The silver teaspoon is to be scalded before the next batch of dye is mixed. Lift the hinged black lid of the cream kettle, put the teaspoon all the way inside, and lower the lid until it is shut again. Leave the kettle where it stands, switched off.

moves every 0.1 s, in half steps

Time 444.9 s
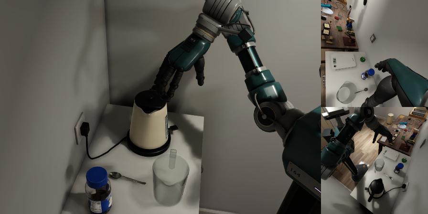C540 R524625420499600500420499440096t515488623i521606624m504606625r487607622l472604602e568615503

R503500499
Rm500498500
Ri498500500m500481499r500489501l500498501
Ri496500500m500456485r500458494l502476507
Ri495500500m502444462r502436467l506446496
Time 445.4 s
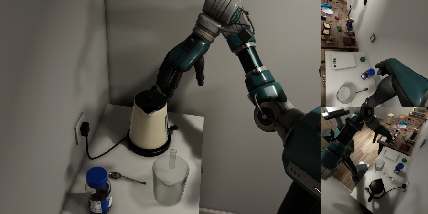C540 R524625420500600500420499440087t515488623i518605624m504574618r487579621l473590608e567615503

Rm502458456r503448447l507438468
Ri498500500m502481468r502475456l504461454
Rl502488462
Rm500498493
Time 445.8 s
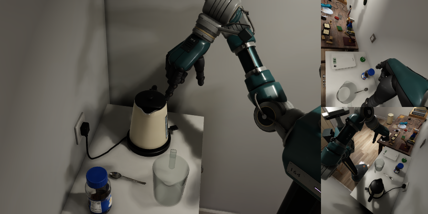C540 R524625420500600500420499440072t515488623i516605624m506544579r490539571l478539563e567615503

Ri499499500m500500495r500501495l501500494
R500500504502506501500t500506501i499494501
R494500513504516502500t500511501i500489501l500500499
R488502521507526503500t500512501i500486501
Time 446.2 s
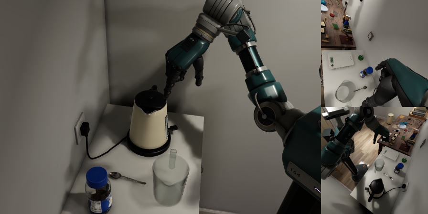C540 R523625422499600501416500446059t515496624i515596625m506544574r490540567l479539560e568614503

R484504526509532504500t500513500i500487500
R482504529512536503500t500511500i500494500
R480504530512536503500t500506500i500495500
R480504530512536503500t500505500i500495500r500500499
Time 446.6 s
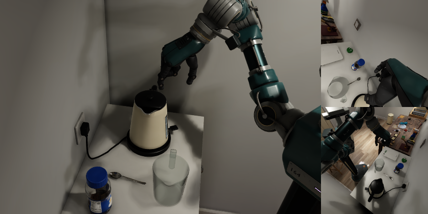C540 R518626429498600509405501469043t515507624i515586625m506544574r490540567l479539560e573609501

R480506530511538505500t500511500i501487500m500500498r500500497l500500498
R480506530511538505500t500505500i500496500m500500499r500500499l500500499
R480506530512536503500t500499500i500503500m500500501l501500500
R480504530510536502500m500500501r500500501e490490487
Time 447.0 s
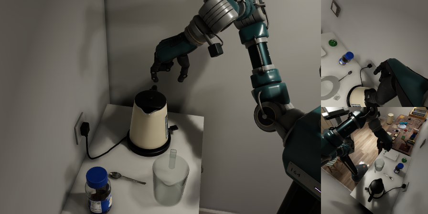C540 R513627436500599517400500496036t515512624i515582625m506544574r490540565l479539559e577604498

R479506532512538503500r500500501l500500501e486494487
R478510534512538503500
R481512538512538503500
R483524547510536502500
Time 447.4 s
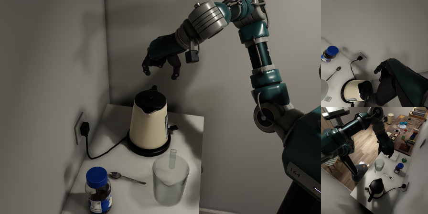C540 R509629443503597523402498520040t515509624i515584625m506544574r490540566l478539560e576601494

R484540561509536500500
R484558574506536496500
R486566581506536496500
R487572584506534496500
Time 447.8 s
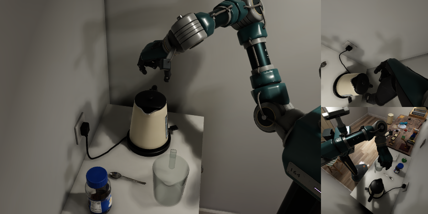C540 R505642460512596526412499548040t515509624i515584625m506544574r490540566l478539560e575604497

R489572583506534496500e503516519
R490572581504534495500e502512514
R491572579504532495500e496516514
R490576570503528497500
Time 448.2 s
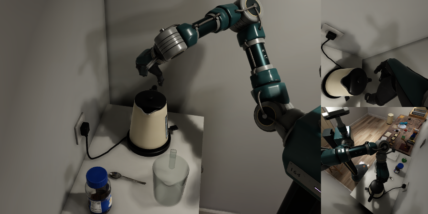C540 R502658477522595524426500567040t515509624i515585625m506544574r490540566l478539560e575607500

R492580558505522498500
R495570535503514499500
R501556513503506499500
R503534499
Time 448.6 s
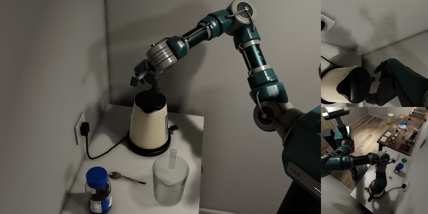C540 R501672483525594523432500573040t515509624i515585625m506544574r490540566l478539560e572612503

hold
hold
hold
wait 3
R505498498
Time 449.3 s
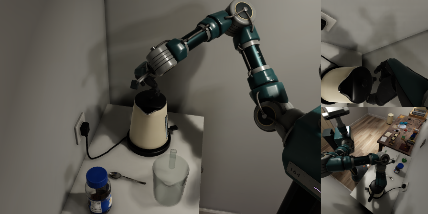C540 R501672483525594524432500573040t515509624i515585625m506544574r490540566l478539560e571612503

hold
hold
R503498499
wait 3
Re497494503
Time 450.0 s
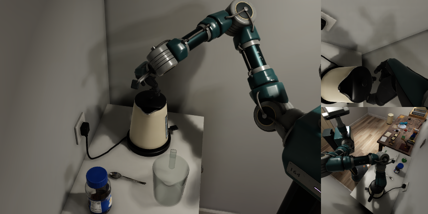C540 R501672483525594524432500573040t515509624i515585625m506544574r490540566l478539560e571612503

R503500499e495488502
Re494486504
Re494486504
Re491482505
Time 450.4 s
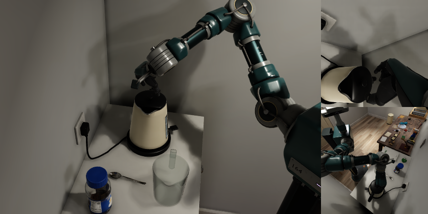C540 R501672483525594524432500573040t515509624i515585625m506544574r490540566l478539560e570609503

Re489480504
Re489478506
R503502499e487476505
Re487472505
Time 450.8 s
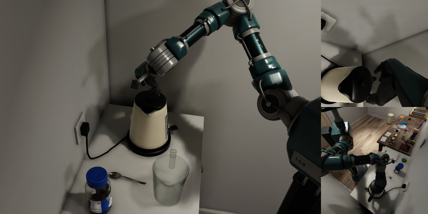C540 R501672483525594524432500573040t515509624i515585625m506544574r490540566l478539560e568604504

Re485472504
Re485472504
Re485472504
Re485472504
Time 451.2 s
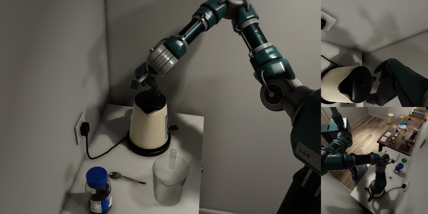C540 R501672483525594524432500573040t515509624i515585625m506544574r490540566l478539560e565598504

Re485474504
Re486474502
R504500500e486476502
R504498500e486476502
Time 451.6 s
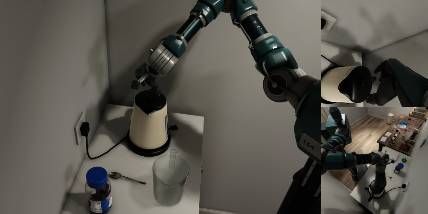C540 R501673483525594524432500573040t515509624i515585625m506544574r490540566l478539560e562592505

Re485478504
Re483478503
Re484478502
Re487482501
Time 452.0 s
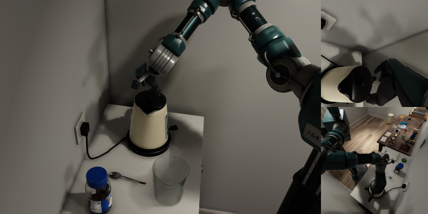C540 R501672483525594524432500573040t515509624i515585625m506544574r490540566l478539560e558587505

Re490486502
Re492488503
R503496499e495490502
Re497492503
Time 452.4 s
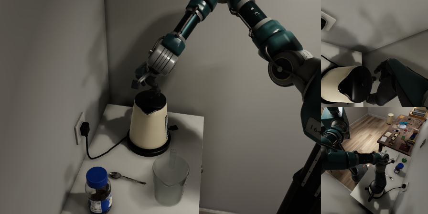C540 R501672483525594524432500573040t515509624i515585625m506544574r490540566l478539560e556585505

hold
hold
hold
hold
R505512494t500503500i500497500
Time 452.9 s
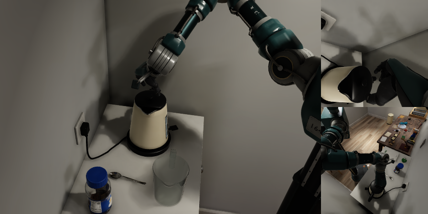C540 R501672483525594524432500573040t515509624i515585625m506544574r490540566l478539560e556585505

R504526491500502500500t500506500i500495500
R504532491i500495500
R502530495t500504500i500495500
R503526497t500503500i500495500
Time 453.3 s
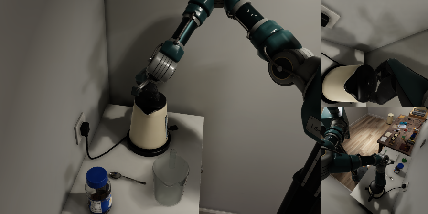C540 R501678482525594523433500574032t515515624i515579625m506544574r490540566l478539560e553589505

R503524497t500503500i500495500
R503514499t500503500i500495500
Rt500504500i500495500
Rt500504500i500495500
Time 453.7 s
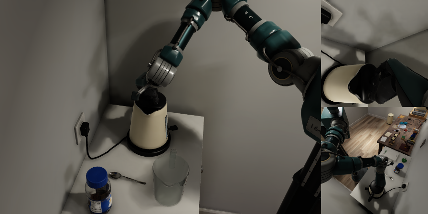C540 R501682482525594524433500574026t515518624i515574625m506544574r490540566l478539560e551592505

Rt500504500i500495500
Rt500504500i500495500
Rt500504500i500495500
Rt500504500i500495500
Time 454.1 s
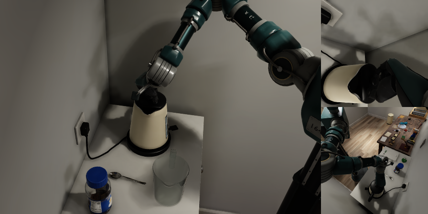C540 R501682481525594523433500574018t515523624i515569626m506544574r490540566l478539560e551592505

Rt500504500i500495500
Rt500505500i500494500
Rt500505500i500494500
Rt499505500i500493500
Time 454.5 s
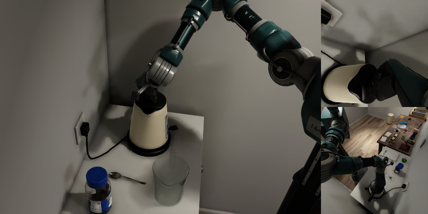C540 R501682481525594524433500574011t515528624i515564626m506544574r490540566l478539560e551592505

Rt500504500i500498499
Rt500502500
R505500498t501506498i502490497r500500499l501500499
Rt501512496i503483495m500500497r500500497l501500497
Rt501516494i503478493
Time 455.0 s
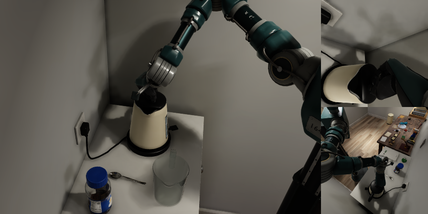C540 R501682482525594524433500574007t516531624i516563626m506544574r490540565l479539559e551592505

Rm500500497r500500497
Ri503481494m500500497r500500497l501501497
Rm500500497
R505496498498502499500m500500497r500500497
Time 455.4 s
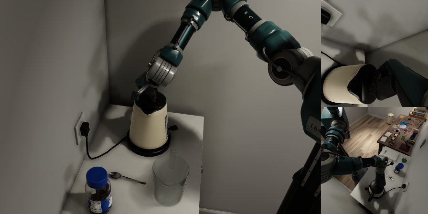C540 R501682482525594524433499574007t516531624i515561626m506544569r490540561l479540555e551592505

R505494498496502498500m500500497r500500497l500500498
R504490500493500497500
R504486502492500494500m500500497r500501497l500500498
R505480504489500491500
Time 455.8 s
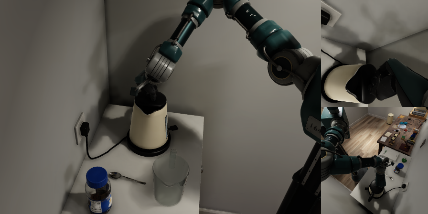C540 R501680482528594519433505574007t515531624i515561626m506544566r490540558l479540552e553589505

R504480506485498489500t501516495m500500497l500501499
R503474512482496487500
R504470515479496484500m500501498r500501499l500501499
R504468520477494483500
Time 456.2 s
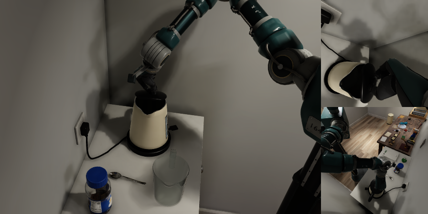C540 R501675485537593508432521571006t516532624i515561626m506545563r490541557l478541551e558584506

R504470521476492485500
R504472526476492485500r499501499l500501500
R505474528476490485500
R505476528475488487500
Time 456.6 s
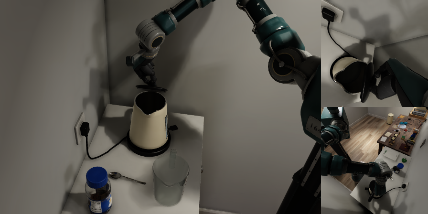C540 R502671490547588495431540561002t516535623i516560626m506545563r490542556l478542551e564580508

R506478531474486489500t500511496r500501500
R505482533476486489500t501512496i503483493
R505486533478484490500
R506490531480484491500
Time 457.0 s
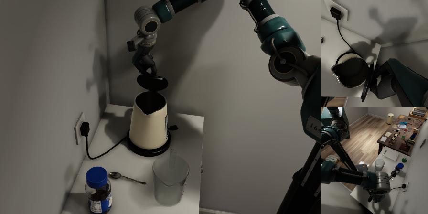C540 R503668497554583486429554545000t515537623i516558625m506545563r490543556l478542551e569582511

R507492529481486494500
R506494525485488495500
R505494518488490497500
R504494511492494499500
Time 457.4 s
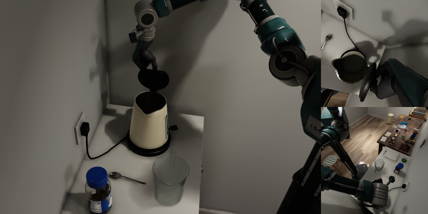C540 R503667501559579482428561532000t515537622i516558625m506545563r490543556l478542551e570584513

R504494506496496498500
hold
R504496502
Rt502509497i503484494
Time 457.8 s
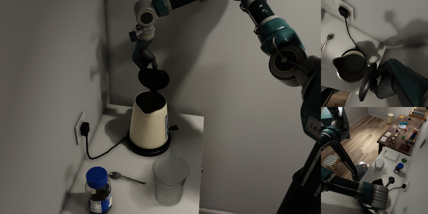C540 R503667502559578482428562531000t515538622i516558625m506545563r490543556l478542551e570585513

hold
R504498500t502507498i502488496
R503496499t500502499i500496498
Rt499500500i499501500
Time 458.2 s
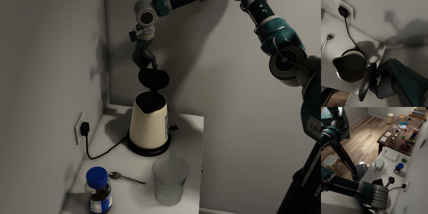C540 R503667502559579482428562531000t515537623i516559625m506545563r490543556l478542551e570585513

R502494501t499499500i499501500
R502494501t500498500i500501500
R502494501t500497500i500501499
R499490502t500493500i499506499m500500502r500499501l500499501
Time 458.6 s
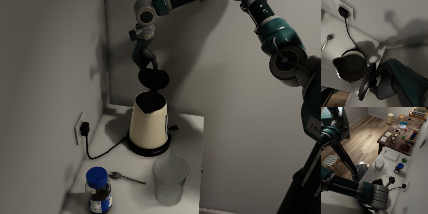C540 R503666502559579482428562531004t515535623i516561625m506545563r490543556l478542551e570585513

R490474502t500486501i499513499m500501504r500498504l500500503
R481460503t500481501i499521499m500499505r500499503l500499504
R473452497500496504500t500486501i499515500m500498507r500499507l501498506
R466454489499492508500t500492501i500506501m500498507r500499505
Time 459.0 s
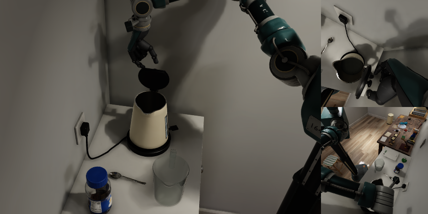C540 R499659503558579483427561531029t515518624i515580624m506544569r490541560l478541555e569585513

R463470475497484516500t500497501r500499505l500499502
R464490462496478523500m500500503r500500502l500500502
R467504457495474526500i500499500r500500502
R469510456494472528500
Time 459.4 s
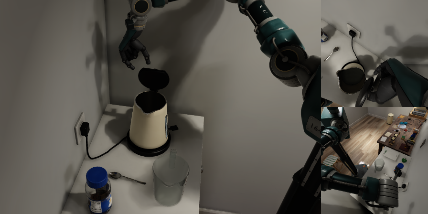C540 R490656495547588489414548515031t515515625i515579626m506543574r490540566l478540559e568587513

R469514456496472529500l501499501
R470516454496474529500
R470518454493474530500
R470516454493474530500
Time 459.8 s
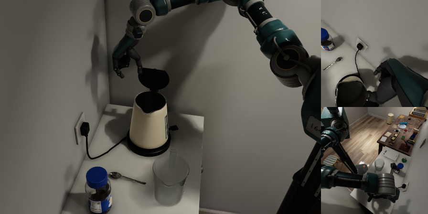C540 R482660486529595493404529496031t515515625i515579625m506543574r490540566l479539560e569590515

R471516456496472529500
R471516456496472529500
R471516456494474528500
R472518455494474528500
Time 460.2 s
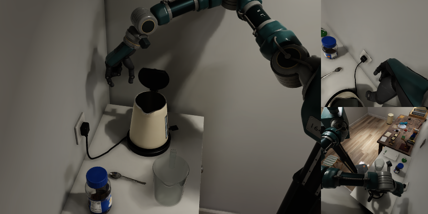C540 R475664477511599494403509476031t515515625i515579625m506543574r490540566l479539560e568594516

R471518456496474529500
R471518456496472529500
R471518456494472528500
R470518458494474528500
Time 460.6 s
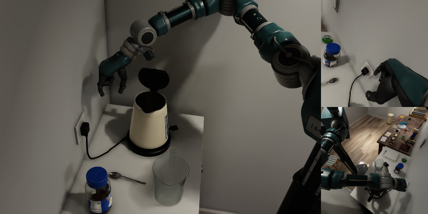C540 R468668468492599490410488457031t515515625i515579625m506543574r490540566l479539560e566600516

R471518456494474528500
R473520457497472527500
R479526458498468523500
R488532459499466517500
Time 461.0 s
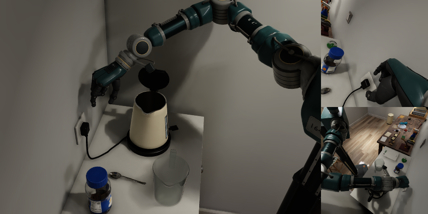C540 R461673460477596484425472440031t515515625i515579625m506543574r490540566l479539560e561607515

R498538464503464508500
R508542467508462501500
R516546470511462496500
R519546471511462494500
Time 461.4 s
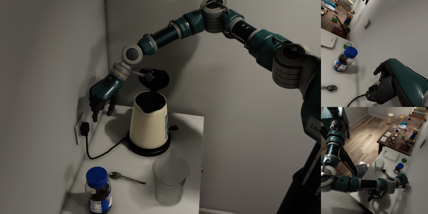C540 R463683453481597484444476421031t515515625i515579625m506543574r490540566l479539560e555615512

R520548474511462494500
R519548471511462494500
R519548471511464494500
R519548471512464492500
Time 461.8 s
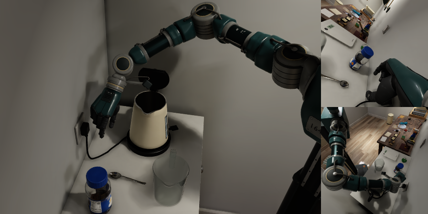C540 R466693448489599488466485407031t515515625i515579625m506543574r490540566l479539560e547618507

R520548474512462492500
R520548474511462494500
R520548474511464494500
R521552472511464494500
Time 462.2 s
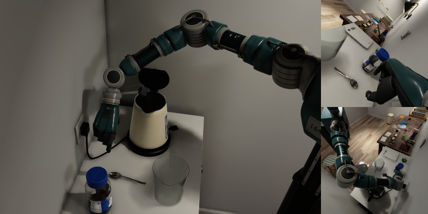C540 R470704442496600494492494401031t515515625i515579625m506543574r490540566l479539560e539622500

R519566471511464494500
R517580472510468493500e452532437
R511590476506480496500e456538437
R504588482503490499500e472548446
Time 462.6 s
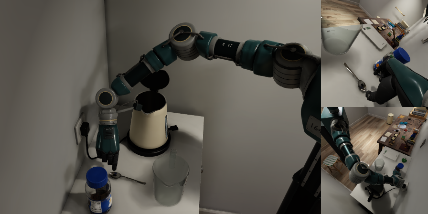C540 R472718438500600499510499401031t515515625i515579625m506543574r490540566l479539560e530628488

R506576492e483550460
R504552495e493542473
R503524497e498526486
hold
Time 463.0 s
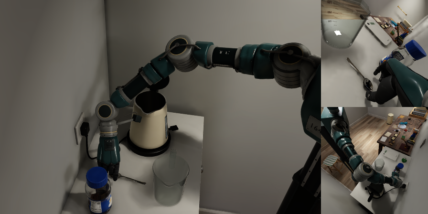C540 R472731436500600500512500401031t515515625i515579625m506543574r490540566l479539560e528636483

hold
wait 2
R502500501
R502504501
R502508501
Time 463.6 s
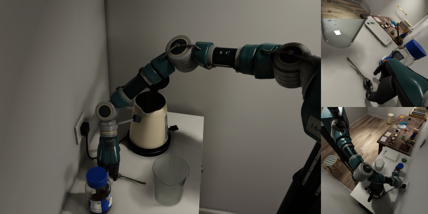C540 R472731436500600500512500401031t515515625i515579625m506543574r490540566l479539560e528637482

R501510503
R501510503
R502508501e500520491
R503510499e501522492
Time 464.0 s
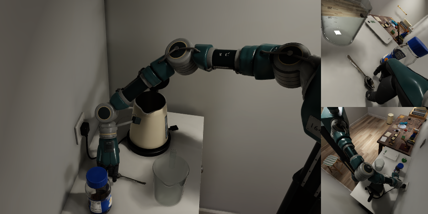C540 R471733437500600500512500401031t515515625i515579625m506543574r490540566l479539560e528639481

R504510500e501520492
R504510500e500518491
R504510500e500518491
R504510500e501518492
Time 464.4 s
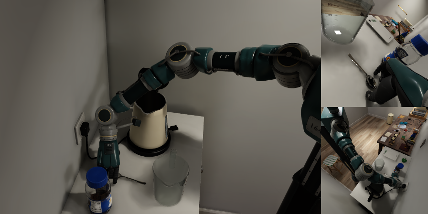C540 R471736437500600500512500401031t515515625i515579625m506543574r490540566l479539560e529642480

R503508499
R504510500
R504498500
hold
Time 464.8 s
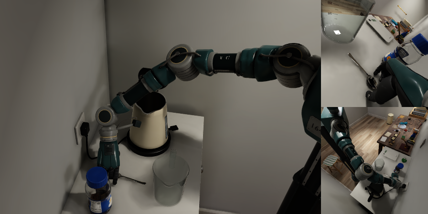C540 R471737437500600500512500401031t515515625i515579625m506543574r490540566l479539560e529643480

hold
hold
hold
hold
R503498499t500504500i500496500
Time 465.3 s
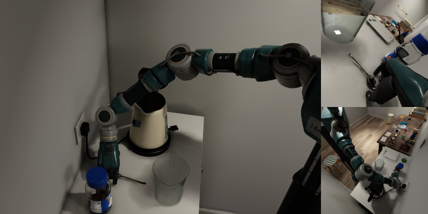C540 R471737437500600500512500401031t515515625i515579625m506543574r490540566l479539560e529643480

Rt500505500i500495500
Rt500505500i500495500
Rt500505500i500495500
Rt500505500i500495500
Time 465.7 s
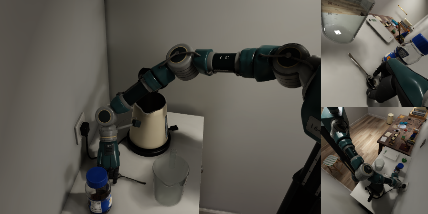C540 R471737437500600500512500401023t515521625i515574625m506543574r490540566l479539560e529643480

Rt500505500i500495500
Rt500505500i500494500
Rt500505500i500494500
Rt500505500i500494500
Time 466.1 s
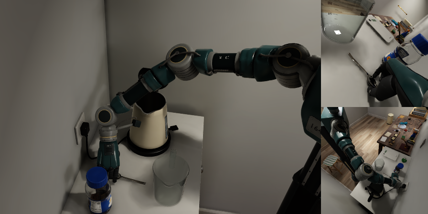C540 R471737437500600500512500401014t515527625i515569626m506543574r490540566l479539560e529643480

Rt500505500i500493500
Rt500501499i500497499
Rt500507498i501491498m500500499r500500499l500500499
Rt501513496i502487496m500500497r500500497l501500497
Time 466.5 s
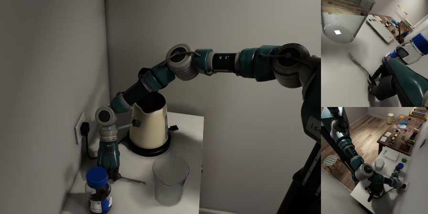C540 R471737437500600500512500401006t515532624i515562625m506543574r490540566l479539559e529643480

Rt501515496i502485496
Rm500500497r500500497
Rm500500497r500500497l501500497
Rt501506498m500500497
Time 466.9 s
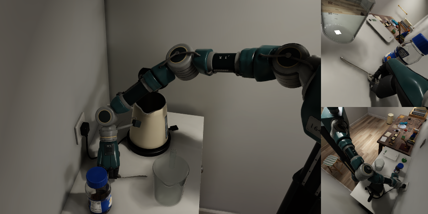C540 R471737437500600500512500401000t515540622i517554623m506544569r490540562l479539556e529643480

Rt501507498i501494498m500500497r500500497
Rm500500497r500500497l500500498
R503494499i501493498m500500497l500500498
R503482499t501507498m500500497r500501497l500501498
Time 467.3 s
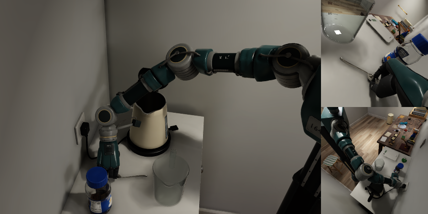C540 R471736437500600500512500401000t515540622i517554623m507544566r490540559l479539553e529643480

R504472500m500500497
R505466498t501508497i501492497m500501498l500501499
R508462497m500501498r499501499l500501499
R511450494
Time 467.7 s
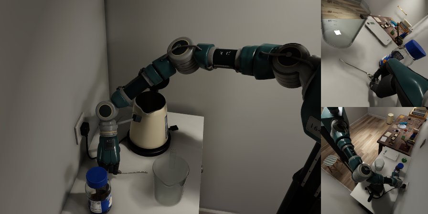C540 R472729436500600500512500401000t515540622i517554624m507545563r490541557l479540552e530639484

R516438494
R518432493r500502499l500501499
R522428490
R522428490
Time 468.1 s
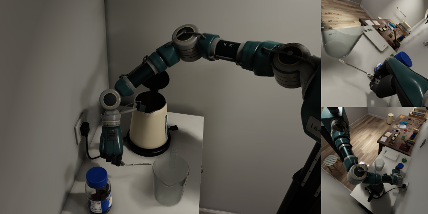C540 R475715435500600500512500401000t515540622i517554624m507545563r490543556l478541551e533631491

R519432491
R517446492
R513462495
R508480497
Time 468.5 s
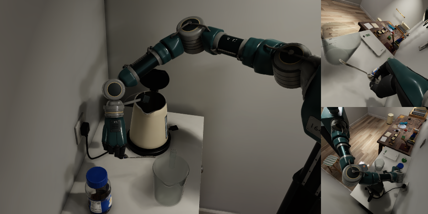C540 R478705434500600500512500401000t515540622i517554624m507545563r490543556l478542551e536626496

hold
hold
R506486505505506504500
R510470511511512509500t502508498
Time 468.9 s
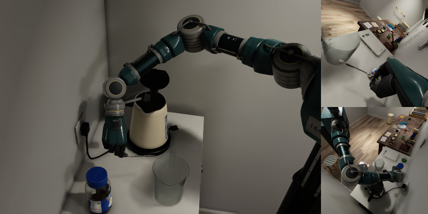C540 R478704435498600502509503400000t515540622i517554624m507545563r490543556l478542551e537625497

R515454520516520514500
R515446524519524515500
R516442527521526516500
R515442526521526516500t502509497
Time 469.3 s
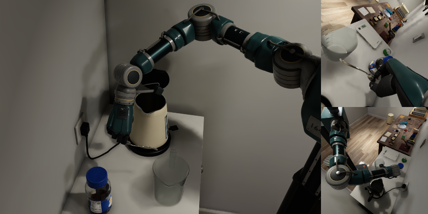C540 R481693441489598517491516402000t516540623i517554624m507545563r490543556l478542551e544618505

R515442526523528517500
R515442526523528517500
R515442526523528517500
R515442526523528517500e521494516
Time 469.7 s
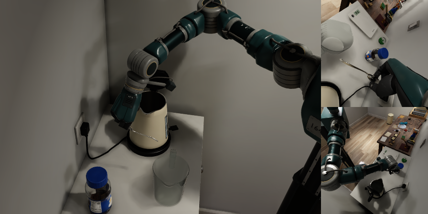C540 R483681447483592536469529410000t516540623i517554624m507545563r490543556l478542551e551614510

R515444526523528517500
R515444526521528516500
R516444527521528516500
R515442526523528517500
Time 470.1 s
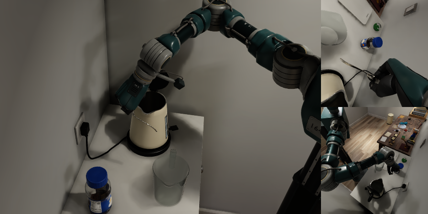C540 R486669454481583553448537423000t516540623i517554624m507545563r490543556l478542551e554613512

R515444526523528517500
R513444525523526517500
R513444525523526517500
R513444525523528517500
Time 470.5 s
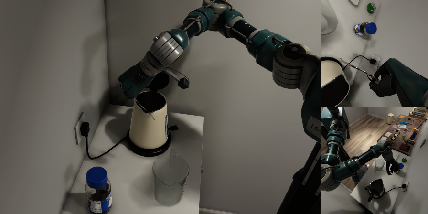C540 R488657460484571569429540442000t516540623i517554624m507545563r490543556l478542551e554613512

R515444526523528517500
R514446528523528517500
R514452528524528515500
R512460527524528515500
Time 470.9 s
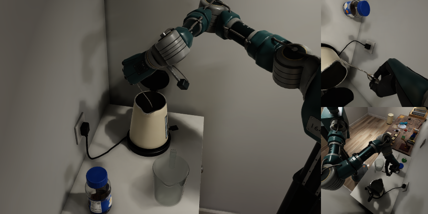C540 R491646467492557582415539464000t516540623i517554624m507545563r490543556l478542551e551614509

R512478527523528517500
R512498527521526516500
R511506520517518512500
R508506512510510507500
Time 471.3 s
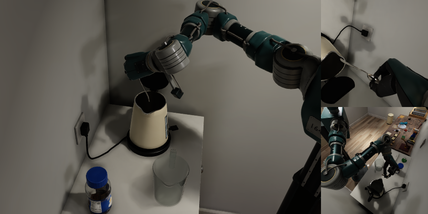C540 R492645473500546589407533483000t516540623i517554624m507545563r490543556l478542551e548615508

R506504507506508505500
R506504507507508503500
R506504507505506502500
R506504507505506504500
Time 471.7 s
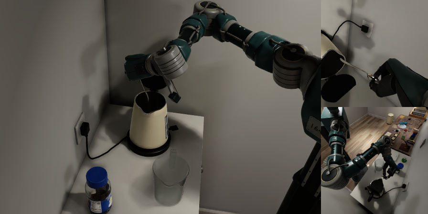C540 R493646474504542591406531489000t516540623i517554624m507545563r490543556l478542551e547616507

R507504510505508504500
R507504508505508504500
R507504510506508505500e504482502
R507506510508510506500e499468497
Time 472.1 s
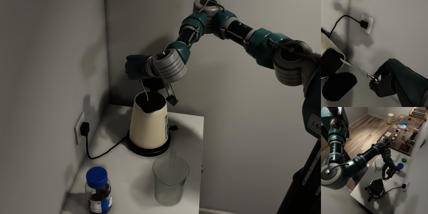C540 R493648476507539592404528495000t516540623i517554624m507545563r490543556l478542551e547613507

R508508512510512507500e493432486
R507500514512514508500e489418480
R507500510515514511500e482412472
R511512520515512511500e486404467
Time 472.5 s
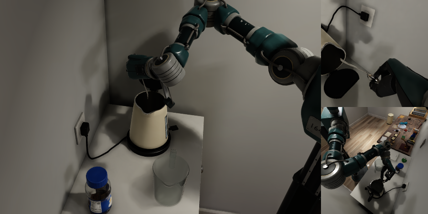C540 R495648480513534593403524504000t516540623i517554624m507545563r490543556l478542551e547606506

R517526540515512511500e495394467
R521544547510510507500e499420473
R520554538e497464483
R515564520497502501500e490508493
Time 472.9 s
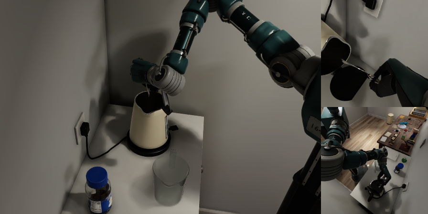C540 R498657488517529594403519511000t516540623i517554624m507545563r490543556l478542551e545591500

R511564505493500501500
R511556496488502501500
R510540493484504502500
R509526491479504502500
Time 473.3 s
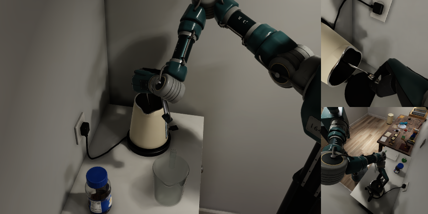C540 R499669488518538591403520511000t516540623i517554624m507545563r490543556l478542551e544597501

R508518493479504502500
R510516493479504502500
R509516495479504504500
R507514494479504504500
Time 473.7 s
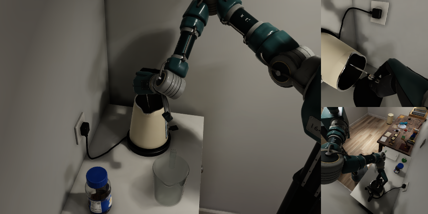C540 R500673486520552583403520511000t516540623i517554624m507545563r490543556l478542551e546594502

R507514494480504504500
R508516493481504503500
R508518493479504502500
R507516494479504502500
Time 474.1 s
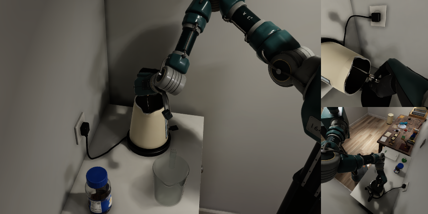C540 R501677485521563574403520511000t516540623i517554624m507545563r490543556l478542551e549592503

R509516495479504504500
R510516493479504504500
R509516495479504504500
R509516495479504502500
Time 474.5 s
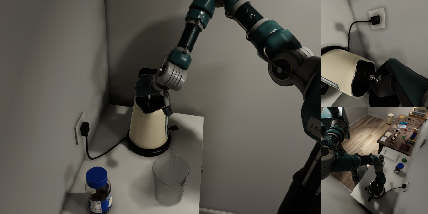C540 R503681484522574563403520511000t516540623i517554624m507545563r490543556l478542551e552588504

R509516495481504503500
R507518494481504503500
R507518494479504504500
R507516494479504504500
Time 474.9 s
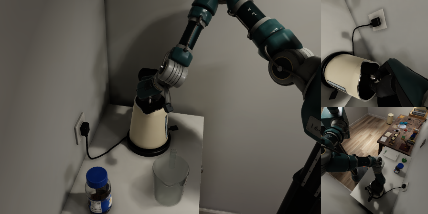C540 R503686482522583551403520511000t517541623i517554624m507545563r490543556l478542551e554586505

R509516495479504502500
R508516497481504503500
R506514496484504502500
R506508496490502502500
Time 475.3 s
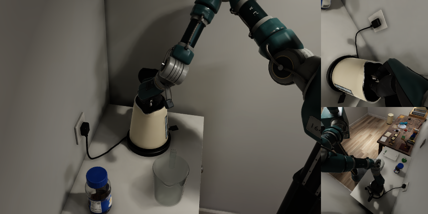C540 R504689481523589540403520511000t517541623i517554624m507545563r490543556l478542551e557584506

hold
hold
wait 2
Rt500506498i501494498
R503496499t500501500i500499500
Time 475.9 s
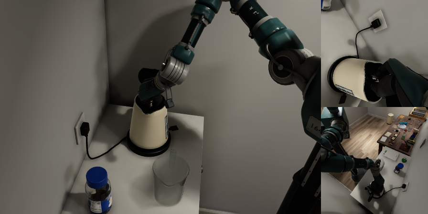C540 R505689481522589539403519511000t517540623i516554624m507545563r490543556l478542551e557584506

R503494499t500499500i500501500
R501490498t500499500i500501500
R500474496t500498500i500502500
R501454492t500497500i499502500
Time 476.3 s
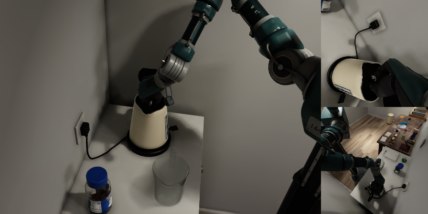C540 R504686481522589539402519511000t516538623i516556624m507545563r490543556l478542551e558582506

R500436489t500491500i499508500m500500502r500499502l500499501
R500426489t499485501i499515501m500497504r500498504l501498505
R498424490t499482501i499518501m500499507r500499503l500499504
R497422492498502499500m500500504r500499506l501498504
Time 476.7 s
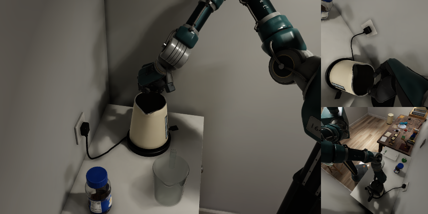C540 R504671479522589539402519511020t516522624i515573625m507543568r490541560l478540555e564574504

R493420501495506496500m500500506l500499505
R489416515491510491500t500497500m499500505r500499505
R484412530484516486500r500500502
R479410541480522482500t500499500r500500502
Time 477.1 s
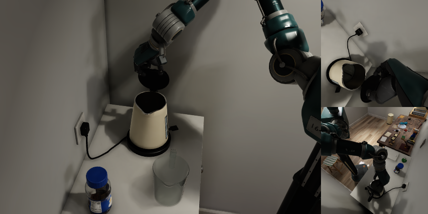C540 R502655482530590532405526516027t515518624i515576625m506543573r490540565l478539559e573567503

R477428547476524480500
R477456547474524480500m500500501
R477488547474524480500
R479506547477526479500
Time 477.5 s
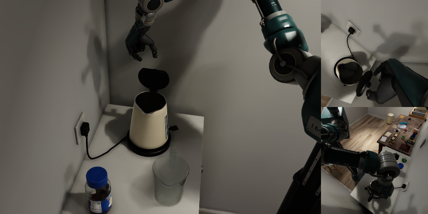C540 R497645492548588505415545526027t515517624i515576625m506543574r490540566l478539559e572571506

R481516548477526479500
R485522548478524481500
R501542542482518486500
R519562535487512490500
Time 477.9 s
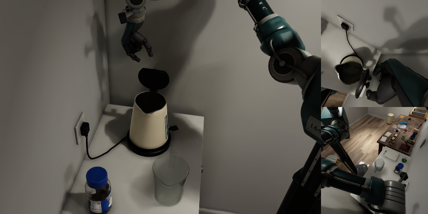C540 R495652501558580484426560530027t515517624i515576625m506543574r490540566l478539559e566580508

R527560523494506495500
R526544511
R516522503
hold
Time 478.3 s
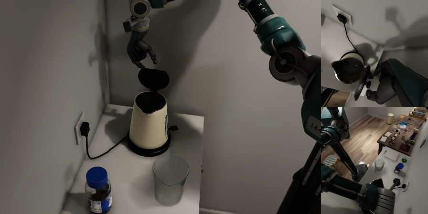C540 R498660503559579482428562531027t515517624i515576625m506543574r490540566l478539559e567582510

R503500499
hold
R503502497t500503500i500498500
R514510493500504500500t500505500i500496500
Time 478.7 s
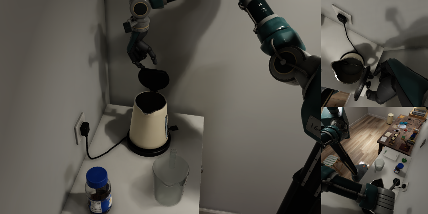C540 R499661503559579482427562531026t515518624i515576625m506543574r490540566l478539559e567582510

R525522489i500496500
R527528488502504501500t500504500i500496500
R522526490t500503500i500496500
R513516495t500503500i500496500
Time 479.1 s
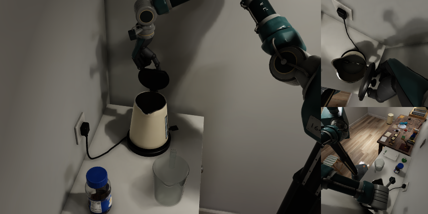C540 R503666501559579481428561533019t515523624i515571625m506543574r490540566l478539559e569581511

Rt500504500i500496500
R503500497i500496500
R503498497t500504500i500496500
Rt500504500i500496500
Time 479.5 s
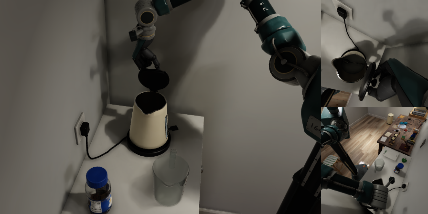C540 R503667501558579481428561533013t515527624i516567625m506543574r490540566l478539559e569581511

Rt500504500i500496500
Rt500504500i500496500
Rt500504500i500495500
Rt500504500i500501500
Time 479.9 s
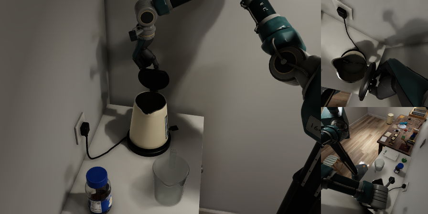C540 R503667501559579481428561533007t515532624i516564626m506543574r490540566l478539559e569581511

Rt500504500
Rt500504500i499502500
Rt500504500
Rt500504500
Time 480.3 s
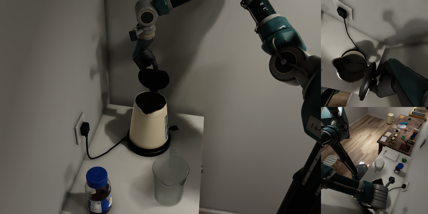C540 R503667501559579481428561533003t515536624i515566626m506543574r490540566l478539559e569581511

Rt500504500
Rt500505500
Rt500502499i500496499
Rt501506498i501491498m500500498r500500498l501501499
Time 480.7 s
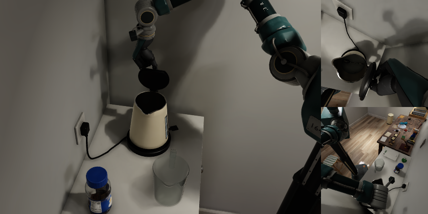C540 R503666501559579481428561533001t515538625i515565626m506543574r490540566l478539559e569581511

Rt501506497m500500497r500500497l501501497
Rt501507498m500500497
Rt501506498i500497499m500500497r500500497
Rm500500497r500500497l500500498
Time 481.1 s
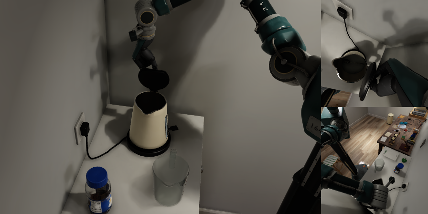C540 R503667501559579481428561533000t515538624i516562625m506543571r490540562l479540556e569581511

Rm500500497l500500498
Rm500500497r500501498
hold
R502498496502502501500
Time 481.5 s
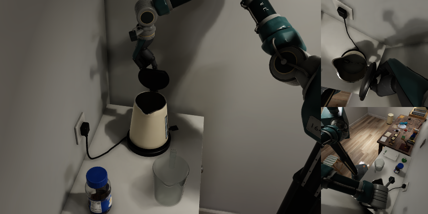C540 R503667501559579481428561533000t515539624i515562625m506543567r490541560l479540555e569581511

R500498491505504502500
R499498482510508502500e488486488
R500500476514512504500
R498502471517514506500
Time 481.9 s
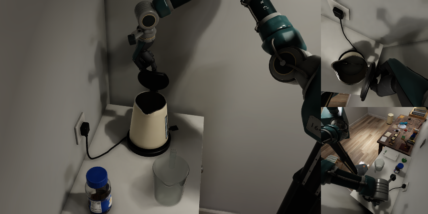C540 R503667498556581483429557542000t514539624i515562625m506543567r490541560l479540554e568578509

R498504466519514506500
R498508464521514507500m500501499r500501499l500501499
R498510464522516510500t502504499
R500514465523514512500
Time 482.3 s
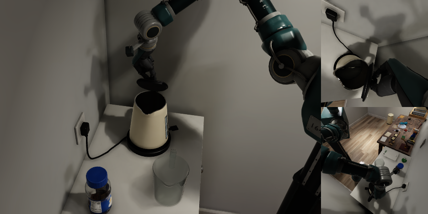C540 R502668491549587491432545558000t514539624i515562625m506544566r490542559l478541554e565574504

R499516467523514512500t502504499
R500520470523512512500i500496499
R502524470524512515500t502506498i501495499m500500499
R503524473522508514500t502508498i501494499m500500498r499500498l500500499
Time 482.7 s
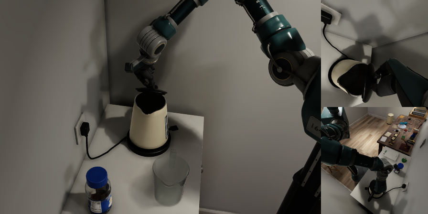C540 R501673485540592503433527570000t515539624i515562625m506544566r490542559l478541554e559572499

R504526477522506514500t502509497i501493498l500501498
R504526482520506513500t501510497i501492498m500500498r499501498
R507524485516506514500t500511496i501491497
R507522490515504511500r500501499l500500499
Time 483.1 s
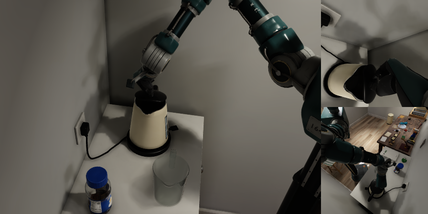C540 R500677482532594513434512574000t517539624i515561625m506544564r489543557l478542552e552574496

R508518493512502508500m500501499
R506514496508500506500
R507510499506500505500
R506506501
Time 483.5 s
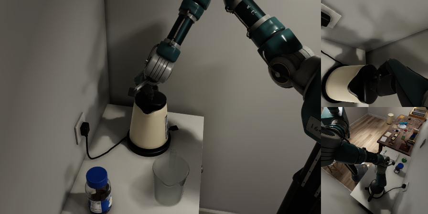C540 R500680481527594521434502575000t517539624i516561625m506545563r490543556l478542551e548577495

hold
hold
hold
R508502501502502501500t499505498i501496499e495500496
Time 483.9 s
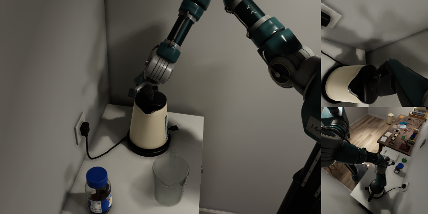C540 R500680481527594521434502575000t517539624i516561625m506545563r490543556l478542551e548578495

R506504501504502502500t501500500i500499500
R506504501504500502500t500499500i500501500
Rt500498500i500502500
R507504503t499498500i499503500
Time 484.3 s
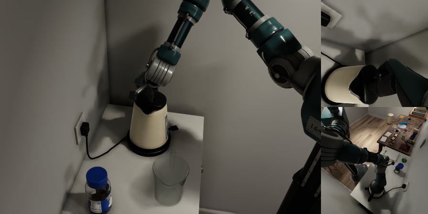C540 R500681480525594523434499575001t518537624i516562625m506545563r490543556l478542551e547578494

R507506503t499497500i499504500
R507510503t498486500i499512501m500498503r500498503l501498502
R507512503t497481500i499516501m500499504r500499503l501497503
R506514505t497482499i499519501m500499507r500498507l501498505
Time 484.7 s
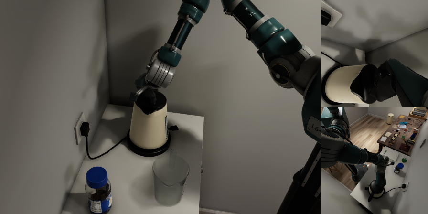C540 R501682480525594523434499575018t516523624i515568624m506544566r490542559l478539553e546579494

R505514504t498494500i499517501m500500506
Rt500501500i500515501m500500506r500500504
Ri500514502m500500504r500500502l500500502
Rm500500503r500500502
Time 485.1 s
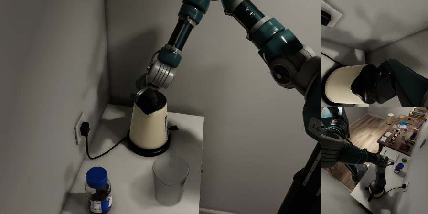C540 R500682480524594524434498575024t515521624i514577625m506544573r490541564l478539557e545580494

Rt500501500l500500502
Ri502508501l501500502
Ri502507501r500499501
R505512504i502506501
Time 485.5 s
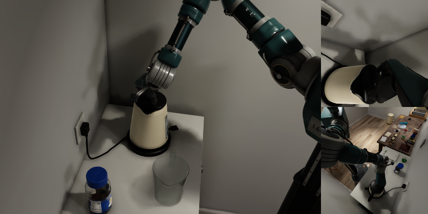C540 R500682480524594524434498575025t515522624i514579625m506544574r490540566l479539559e545580494

Ri502505501
Ri502504501
Ri502504501
Ri502504501
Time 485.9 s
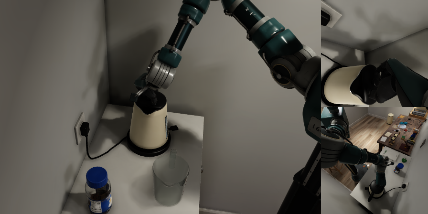C540 R500682481524594524434497575024t515522624i514578625m506544574r490540566l479539559e545580494

Ri503503501
hold
hold
Ri502502501
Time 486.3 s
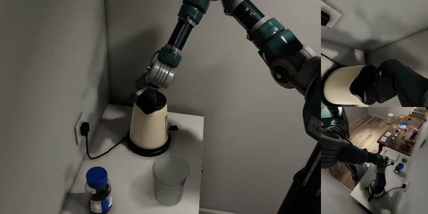C540 R500682481524594524434497575024t515522624i515577626m506544574r490540566l479539559e545580494

hold
Ri502502501
hold
R506514501i502501500
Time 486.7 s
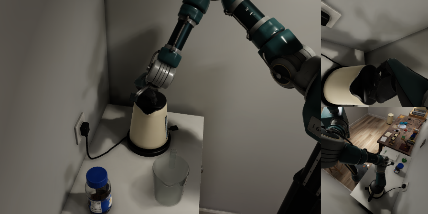C540 R500682481524594524434497575024t515522624i515577626m506544574r490540566l479539559e545580494

hold
hold
Ri502500501
hold
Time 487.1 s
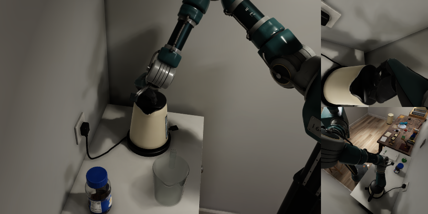C540 R500682481524594524434497575024t515522624i515577625m506544574r490540566l479539559e545580494

hold
Ri502499501
hold
hold
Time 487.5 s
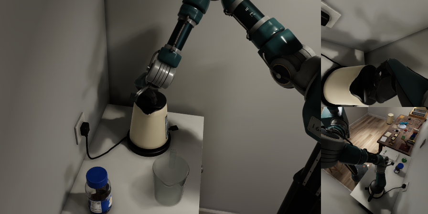C540 R500682481524594524434497575023t515522624i515577626m506544574r490540566l479539559e545580494

hold
R507510503494502493500t500494500i502506500
R506504505493502492500t500488500i502513500
R506488505t500483500i502522499
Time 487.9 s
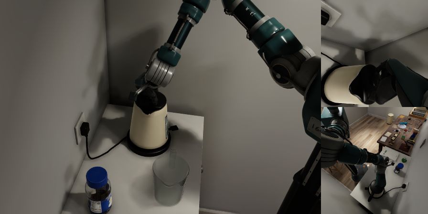C540 R500682481526594522435500576034t515514624i516582626m506544574r490540566l479539559e546579494

R505468504t500486500i502525498
R504446500i500511499
R509434495i498497500
R519430491i498491501
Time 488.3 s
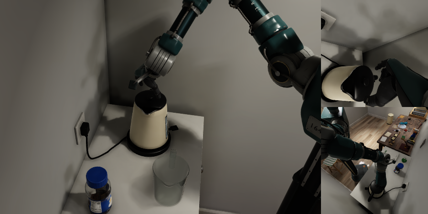C540 R501671481527594521435501576052t515503624i516597625m506544574r490540566l479539559e551572494

R529430484e542450490
R543428478i500496500e549448489
R554428472i500498500e554454496
R559432472e556478516
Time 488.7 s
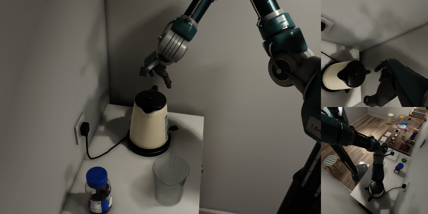C540 R511656477527594521435501576049t515503624i516591625m506544574r490540566l479539559e562561492

R554440476e550504535
R541456481e536518538
R528470486e522512523
R515484491
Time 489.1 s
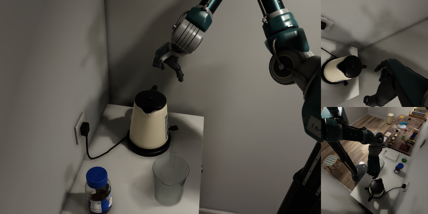C540 R518648474527594521435502576049t515503624i516591625m506544574r490540566l479539559e570562498

hold
hold
hold
hold
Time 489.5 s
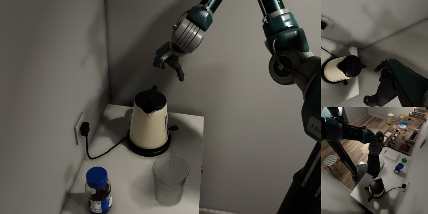C540 R518648473527594521435502576049t515503624i516591625m506544574r490540566l479539559e571562498

hold
hold
R503500497
hold
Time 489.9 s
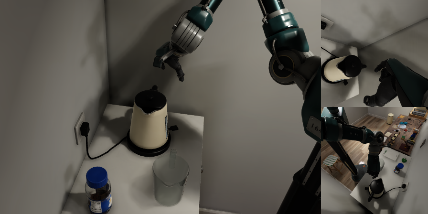C540 R518648473527594521435502576049t515503624i516591625m506544574r490540566l479539559e571562498

hold
hold
hold
hold
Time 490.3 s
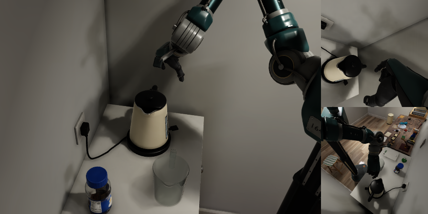C540 R518648473527594521435502576049t515503624i516591625m506544574r490540566l479539559e570562498

hold
hold
hold
hold
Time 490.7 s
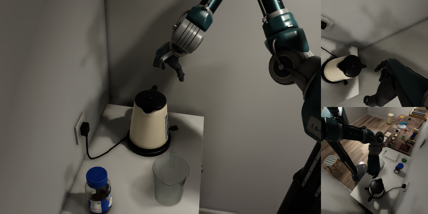C540 R518648473527594521435502576049t515503624i516591625m506544574r490540566l479539559e570562498

hold
hold
hold
hold
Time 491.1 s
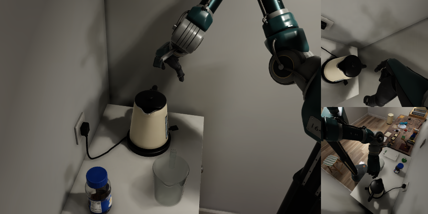C540 R518648473527594521435502576049t515503624i516591625m506544574r490540566l479539559e570562498

hold
hold
hold
hold
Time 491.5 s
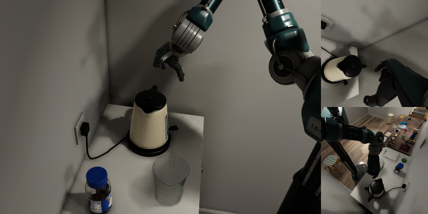C540 R518648473527594521435502576049t515503624i516591625m506544574r490540566l479539559e570562498

done
